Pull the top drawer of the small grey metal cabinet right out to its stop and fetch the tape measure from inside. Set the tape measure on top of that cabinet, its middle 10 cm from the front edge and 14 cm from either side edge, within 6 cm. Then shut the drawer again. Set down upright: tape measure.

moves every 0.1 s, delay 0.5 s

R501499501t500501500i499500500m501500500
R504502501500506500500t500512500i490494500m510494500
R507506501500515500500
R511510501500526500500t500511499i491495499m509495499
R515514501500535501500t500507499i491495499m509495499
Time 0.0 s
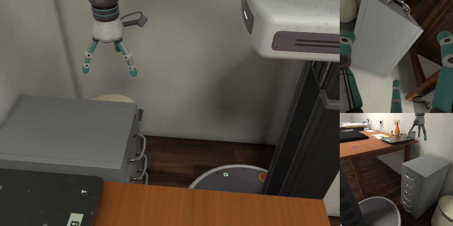C543 R465624423501600500490500401119t500431623i559534623m441534623e490516419

R517516500500539501500t500506500i490494500m510494500
R517516501500540500500t500505500i490494500m511494500
R517516501500540500500t500505500i489494500m511494500
R517516501500540501500t500506500i490494500m510494500
R518516501500540501500t500508500i490494500m510494500
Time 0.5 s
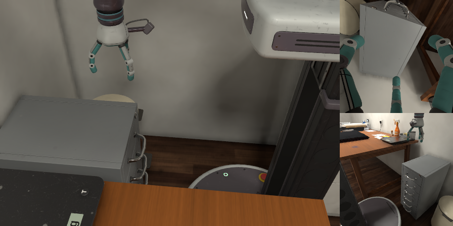C543 R470629423501600500455500411096t500445623i547527623m453527623e489518420

R517516501500540500500t500509500i496498500m504498500
R515514501499536500500t500509500i496497500m504497500
R512511501500529500500t500511500
R508507500500518500500t500507499i488493497m512493497
R504502500500507500500t500504500i498499500m501499500
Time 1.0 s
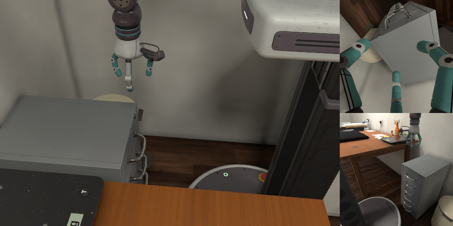C543 R479638423500600500406500466066t500454623i532519623m468518623e488524421

Rt500508498i490494497m510494497
Rt500501500i504502501m496502501
R501500501t500500501
hold
hold
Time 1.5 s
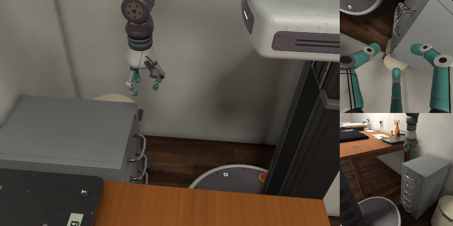C543 R484643423500600500400500509045t500467623i523514622m477513622e487529422

R501499502
hold
R501500501
hold
hold
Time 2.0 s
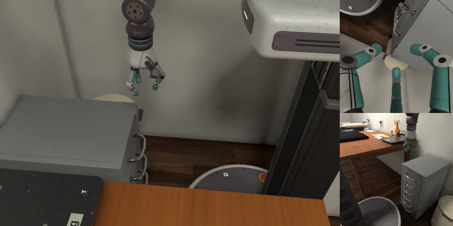C543 R484643423500600500400500509049t500468623i527515623m473515623e487529422

hold
R501503501e500504500
R501509501e500510500
R501516501e500516500
R501521500e500521500
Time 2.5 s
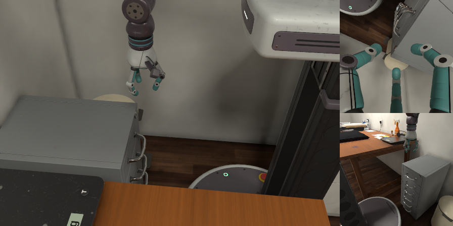C543 R484643423500600500400500509049t500468623i527516623m473516623e488529423

R501525500e500526500
R500526501e500527500
R500525501e500525500
R501522500e500522500
R501520500e500520500
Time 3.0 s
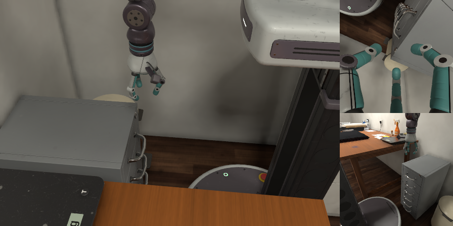C543 R484649423500600500400500509049t500468623i527516623m473516623e487533423

R501519501e500520500
R501520501e500520500
R501519501e500520500
R501518500e500518500
R501517500e500517500
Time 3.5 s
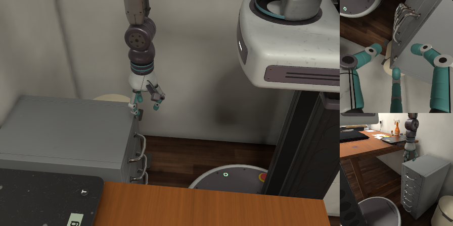C543 R484663423500600500400500509049t500468623i527516623m473516623e487549423

R501517501e500517500
R501517501e500517500
R501516501e500516500
R500512500e501512500
R500507500e501507500
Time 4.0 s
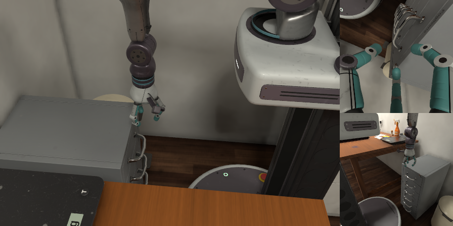C543 R484674423500600500400500509049t500468623i527516623m473516623e487559423

hold
hold
R501500501
hold
hold
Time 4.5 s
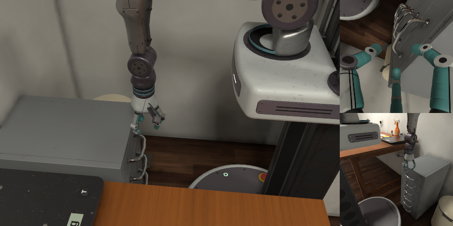C543 R484681423500600500400500509049t500468623i527516623m473516623e487567423

R499503500
R497508500
R495517500
R493526499500501500500
R495532499
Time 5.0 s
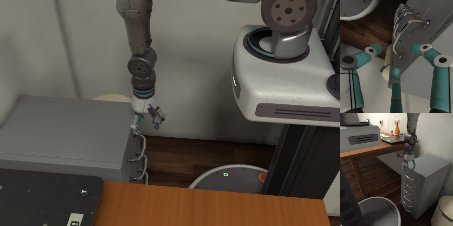C543 R484681423500600500400500509049t500468623i527516623m473516623e487567423

R498535500500500501500
R500532501
R501525501
R501518500
R501513500
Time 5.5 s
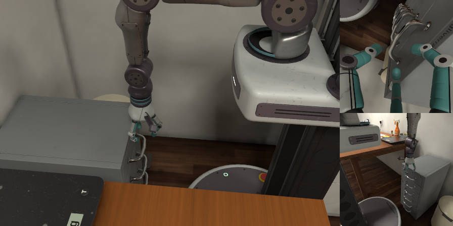C543 R481692423501600500401501510049t500468623i527516623m473516623e487578422

R501509500
hold
R500500501
hold
hold
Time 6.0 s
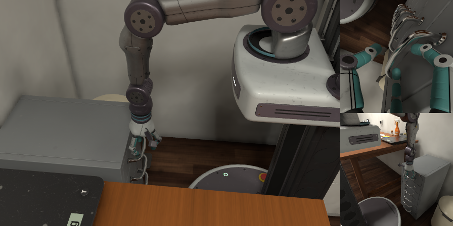C543 R481705423500600500400500510049t500468623i527516623m473516623e488591421

hold
hold
R500499500
hold
hold
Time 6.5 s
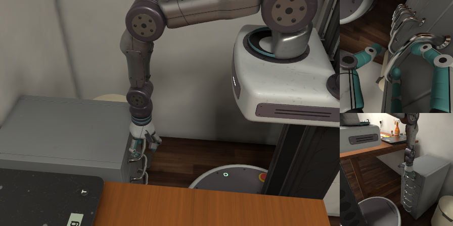C543 R481706423500600500400500510049t500468623i527516623m473516623e489592421

Rt500502499i499500500m501500500
Rt500513499i490494500m510494500
Rt500512500
Rt500511500i490494500m510494500
Rt500504499i494496498m506496498
Rt500514494i482490491m518490491
Rt500521489i474485482m527485482
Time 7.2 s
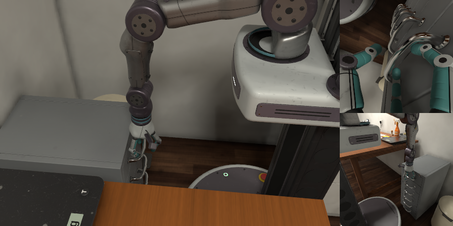C543 R481706423500600500400500510048t500470623i527515623m473515623e489592421

R505500500i477487484
R511499499t500512495i489494494m510494494
R520500498t500509496i497498499m502499499
R530500498t500507498i499500501m500500501
R540501497t500504498i501501501m498501502
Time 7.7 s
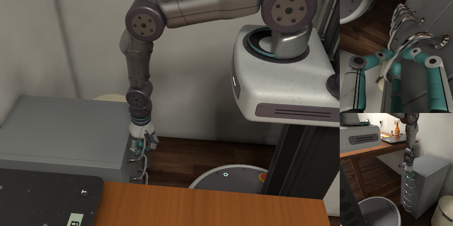C543 R480706423499600500400499510010t500485621i509505619m491505619e489592421

R546501497t500503499i503502502m496502503
R552502497t500502499i504502502m495503503
R554502498t500501499i505503502m494504503
R554502498i505503502m493504503
R554501497t500501500m494503503
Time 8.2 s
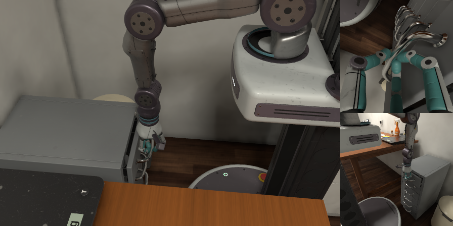C543 R490705422499600500400499510008t500484623i508504619m494504618e489591422

R554500497t500502500i500500501m499501501
R554500497499500498500t500505499i494497498m505497498
R552500497498500496500t500506498i493496497m507496497
R550500497497500495500t500504499i496497498m504497498
R544500498494501492500t500502499i499499500m502499499
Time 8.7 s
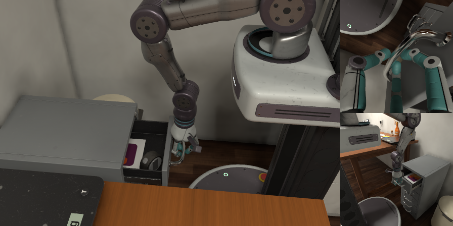C543 R517706420499600500400499510018t500484622i513508621m487507622e492598428

R536500498490501490500t500501500i501501501m499500500
R527500498488500492500i502501502m498501501
R521499498489500496500t500501500i503501501m498501501
R518499499492501501500i502501501
R516500498496501505500
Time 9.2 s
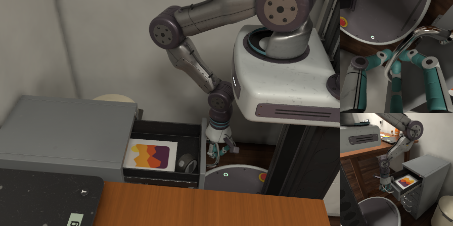C543 R543706419507600495401507509011t500485622i510505620m490506621e506610445

R514500498499501506500m499501501
R512500499500501506500
R511500499501501506500
R509500499502501505500i501501500
R506500500502501503500t500498500i502501500m498501500
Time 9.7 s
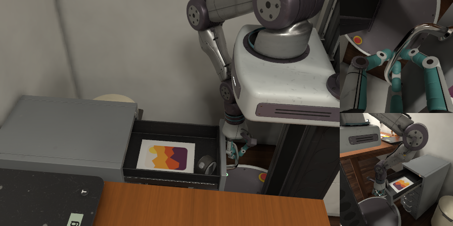C543 R555706417509597479401511508015t500485623i512507622m488507622e533611467

R501500500500500500500t500497501i503502501m497502501
Rm496502500
R501500500500501500500i503502501m496502500
Rt500499500
Rm496502501
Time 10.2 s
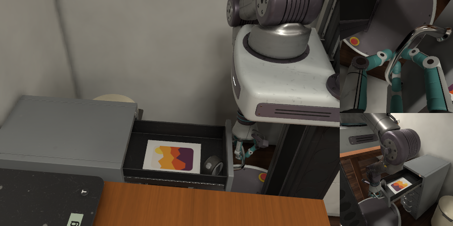C543 R558706417502598479400504509016t500485623i513508622m488507623e554612471

R500496501499501500500t500489500i510506500m487507501
R499489500498501499500t500490500i511507500m485508501
R499479500497501499500i511506499m486508500
R499469502494501499500i504502500m490505499
R498466504491501498500i499499500m500500499
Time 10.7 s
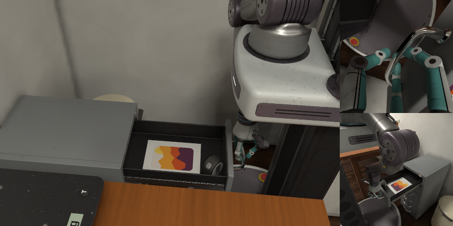C543 R559706416502598479400503508022t500483623i516509623m486508622e555613471

R495469505491502495500m504498500
R490476506494503491500m506497500
R485486506499506487500
R481494506504509485500
R477497505507511485500
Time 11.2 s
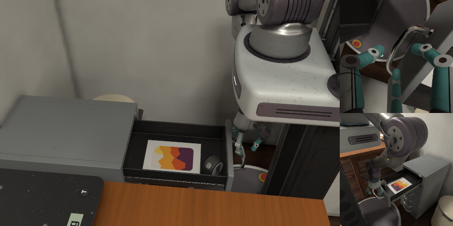C543 R559695416503596472401506509049t500473623i527516623m470517623e552605475

R476498502510512487500
R477499496514513492500
R478501491517513498500
R480501486518513503500
R481502483516515508500
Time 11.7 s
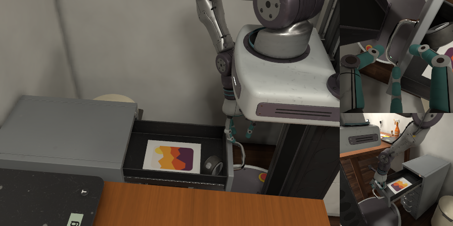C543 R551686420522593470407529522043t500473623i525514623m476514623e516589466

R480502481514517513500
R481502480509517515500
R484502484504514513500
R489501491501510510500
R495500497500505505500
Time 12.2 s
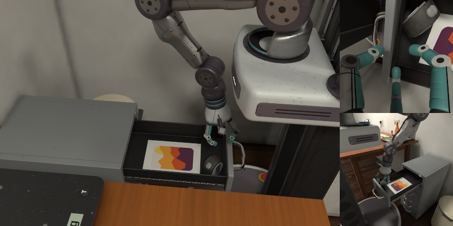C543 R539687415520598493417521552042t500473623i525514623m476514623e490589431

hold
hold
R501506500500506500500t500495500i503502500m496502500
R502513500500512500500t500483500i514508500m486508500
R502520501500514500500t500482500i516509500m484509500
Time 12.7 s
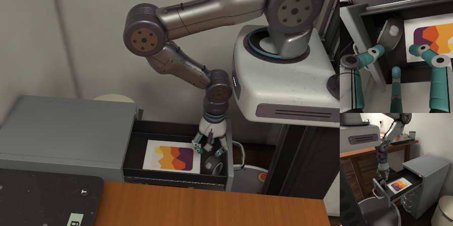C543 R531687407501600500429500570042t500473623i525514623m476514623e488593407

R501526501500513501500
R501526500
R501522500500502500500
R500517501
R500512501t500499500
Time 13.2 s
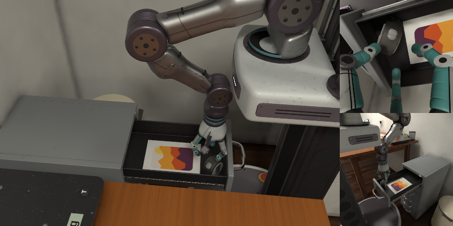C543 R531693407500600500440500580066t500459624i534520624m466520623e489597407

R501506500
R500502500
hold
R500500501
Rt500506500i495497500m505497500
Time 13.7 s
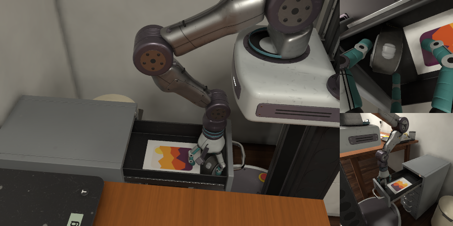C543 R531704407500600500445500584080t500454623i540523623m460523623e492605407

Rt500512500i490494500m511494500
Ri490494500
Rt500511500i490494500m510494500
Rt500499500i489494500m510494500
Ri489494500m510494500
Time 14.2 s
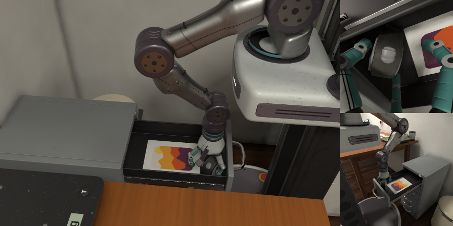C543 R532705407500600500445500583080t500453623i540523623m460523623e492606407

Ri489494500m510494500
Rt500506499i496498499m504498499
Rt500516496i488493494m512493494
Rt500525493i480489488m520489489
Rt500523492i479488487m522487487
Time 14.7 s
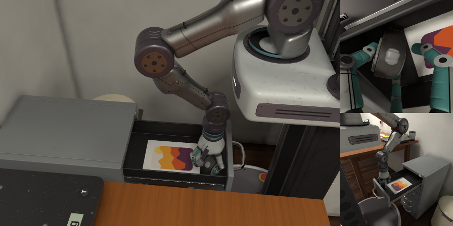C543 R532705407500600500445500583049t500463624i524514623m475514623e492606407

Rt500524492i482490490m518490490
R501498501t500524492i485491492m515491492
R501493501i487492492m513492492
R500486500i487491492m513492492
R497475501i488491492m512491492
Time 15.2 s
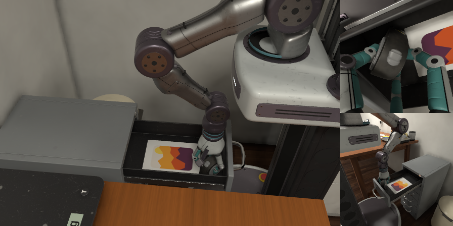C543 R531705407500600500445500583029t500468623i513507620m486508620e492606407

R492466503t500525491i488491492m512491492
R482460506500497500500i488491492m511491492
R471459508500494500500i489490492m511491492
R464462509500492500500i489490492m511490493
R460466510500491500500i489489492m511490493
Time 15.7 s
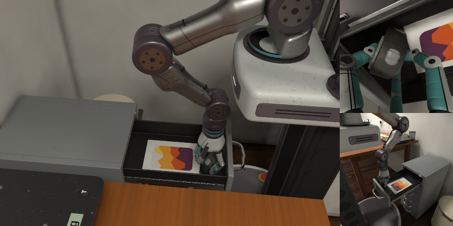C543 R531700407500600500445500583027t500467623i512507620m487507620e491604407

R455472512500491500500i490489492m510490493
R452479512500491500500i490489492m510489492
R450486513500491500500i490488492m510489492
R448492513500492500500i490488493m510489493
R448495513500492500500i491488493m509488493
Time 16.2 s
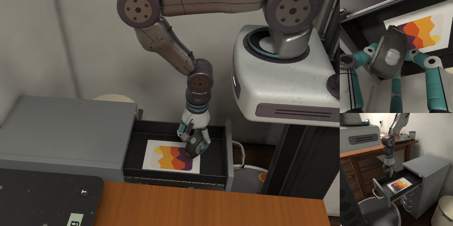C543 R515678411500600500436500577027t500467623i512507620m487507620e486572413

R448496512500492501500i491487493m509488493
R448498512500491501500i491487492m509488493
R449501512500491500500i492487492m508488493
R448502512500492500500i492487492m508488493
R449502511500492501500i492487492m508488493
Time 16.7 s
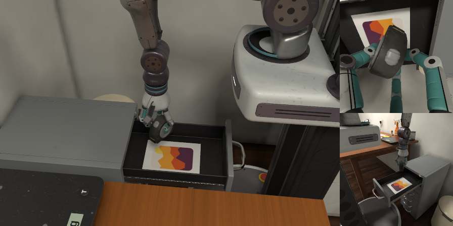C543 R487672418501600500424500565027t500467623i512507620m487507620e488557417

R452502511500492501500i492487493m508488494
R457502510500493501500i493487493m507488494
R469501507500495501500i493486493m507488494
R481499504500497502500i493486493m507488494
R491498502t500526490i494486493m506487494
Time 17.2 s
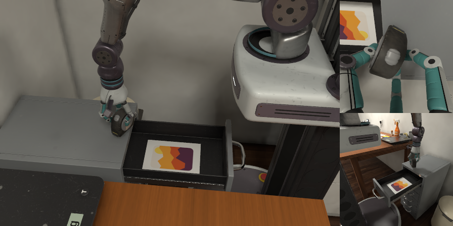C543 R458673423501600500415501552027t500467623i512507620m487507620e487566419

R498499501i494486493m506487494
R501499501500500500500i494486493m506487494
Ri494486493m505487494
Ri495486493m505487494
R500499500i495486494m505487495
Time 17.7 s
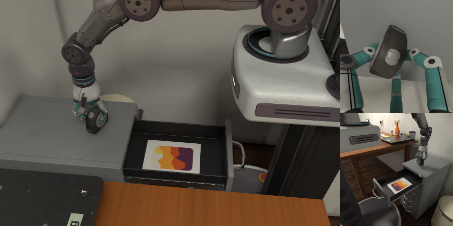C543 R443674426500600500411500545027t500467623i512507620m487507620e486579419

R500503500i495486494m504487495
R501507500i495485494m504487495
R501510500i496486494m504487495
R500509500i496486494m503487495
R501505500i496486494m503486495
Ri496486495m503486495
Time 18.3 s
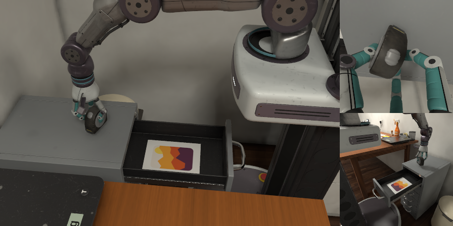C543 R443675426500600500411500545027t500467623i512507620m487507620e487580419

Ri496486495m503486495
Ri496486495m503486495
R501499501t500520493i495492496m504492497
Rt500507498i499496499m501496499
Rt500499500i501501500m499501500
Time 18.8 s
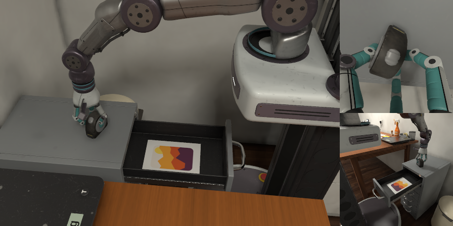C543 R443679426500600500411500545027t500467623i512507620m487507620e487585419

Rt500497500i503502500m497502500
R501499500t500496500i504503500m496503500
Rt500484500i524514502m476514502
Rt500472499i534519503m467519502
Rt500472500i539523503m461522502
Rt500483500i526515501m474515501
Ri516509499m484509499
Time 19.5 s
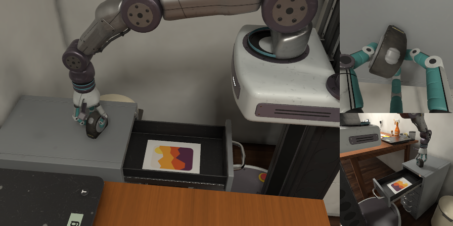C543 R443679426500600500411500545031t500464623i513508620m486508620e487585419

Rt500497500
hold
hold
hold
R501498501
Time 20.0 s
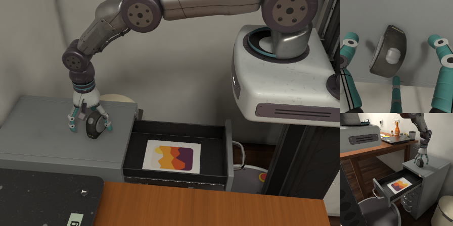C543 R443679426500600500411500545116t500433623i555532624m444532624e487585419

R501491501
R501482501
R505469500500499500500
R513463500500498500500
R534475501500496500500
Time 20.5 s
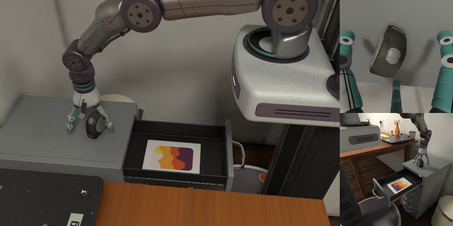C543 R443679426500600500411500545119t500431623i559534624m441534623e487584419

R556492501500492499500
R567502502500491499500
R570507503500491498500
R571511503499490497500
R571514504499490496500
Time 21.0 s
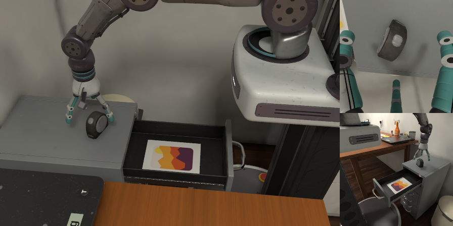C543 R447666426499600500410499543119t500431623i559534624m441534623e487564420

R570516504498490496500
R569517504498491496500
R569517504497491496500
R568517504496491496500
R567518503493495493500
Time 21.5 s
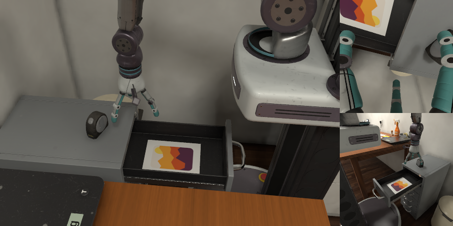C543 R483668427501600500404501527119t500431623i559534624m441534623e491555427

R564518501489499490500
R558516500486500492500
R550513498486501497500
R541508496491501503500
R534504496495501507500
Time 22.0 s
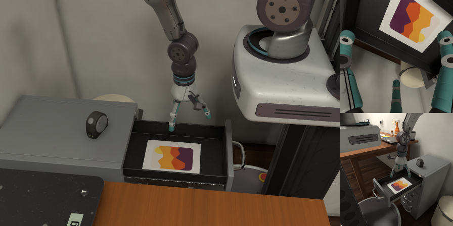C543 R521677430509599495401509510119t500431623i559534624m441534623e497570448

R529502497498501508500
R526503497500501509500
R524507497505501508500
R522512497510501506500
R513520497515500502500
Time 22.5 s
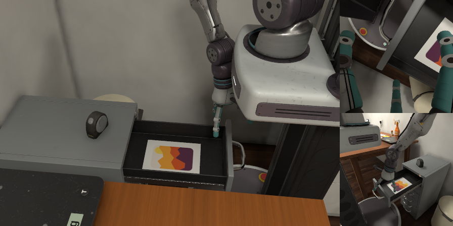C543 R548683429514596475402516507119t500431623i559534624m441534623e523582472

R503527498517500498500
R491524498513500497500
R483516498508500498500
R478508499504500499500
R476503500502500500500
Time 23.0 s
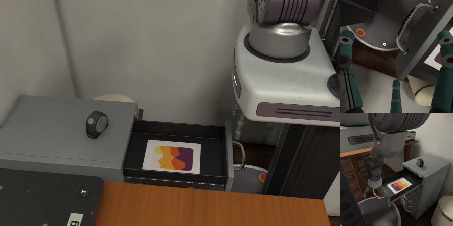C543 R563688427497598482400499510119t500431623i559534624m441534623e572595478

R474501500
R471500500m498501499
R466500501i501501499
R460500502500499500500
R452499501m498501499
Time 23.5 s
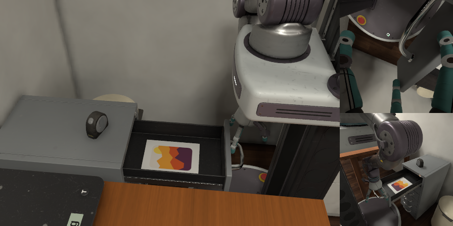C543 R558697427500600499400500510119t500431623i559534624m442534624e553607474

R445499499
R441499497m498501499
R440499495m498501499
R440499494500499501500m498501499
R440498494
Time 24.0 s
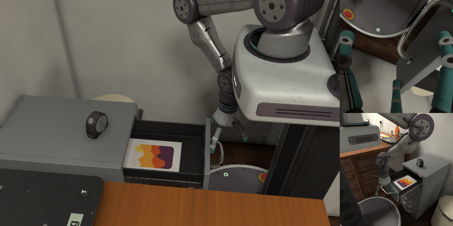C543 R542697427500600500401500510119t500431623i558534624m441534623e513602459

R441498494i502501500
R444498494i502501499m498501499
R456499497i502501499
R468499499i502501499
R478499501i501500500m498501500
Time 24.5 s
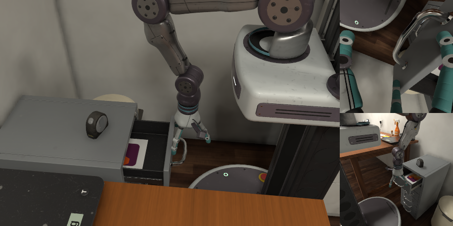C543 R509697425501600500401501510119t500431623i558534623m441534623e489585430

R484499502
R493499502m500500501
Rm502499501
hold
Ri499500500m502499500
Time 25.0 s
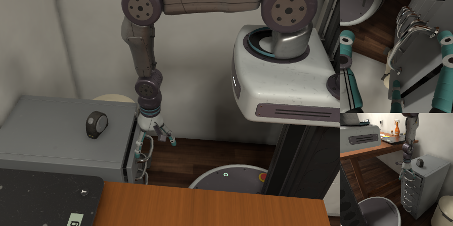C543 R485697422500600500401500510119t500431623i560535623m440535623e487583422

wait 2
R506498500
R513495499
R520486498
R524475498
R522463499
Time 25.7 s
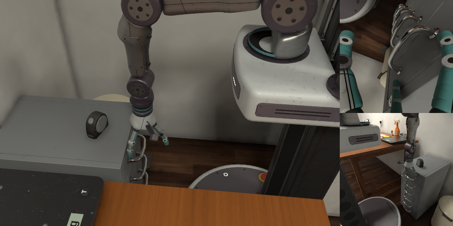C543 R482697423500600500400500510119t500431623i559534623m441534623e487583422

R517454499
R514453499
R512458500
R509470500
R506481500
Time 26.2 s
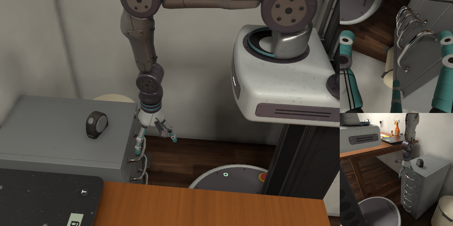C543 R491689422500600500400500510119t500431623i559534623m441534623e487572423

R502491501
hold
hold
hold
R501500500
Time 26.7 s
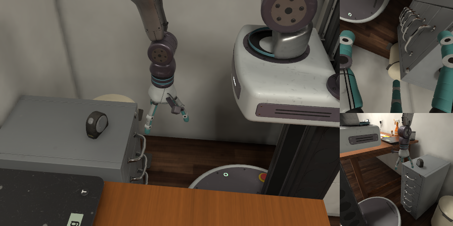C543 R497668421499600500400499510119t500431623i559534623m441534623e490553423

hold
hold
hold
hold
hold
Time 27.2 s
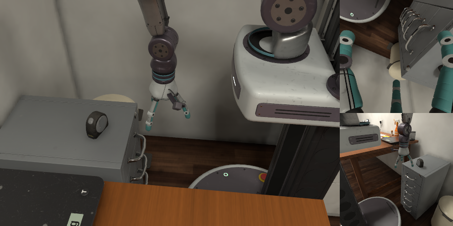C543 R497667421500600500400500510119t500431623i559534623m441534623e491553423

hold
hold
hold
hold
hold
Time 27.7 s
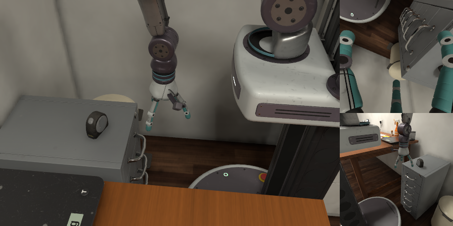C543 R497667421500600500400500510119t500431623i559534623m441534623e491553423

done
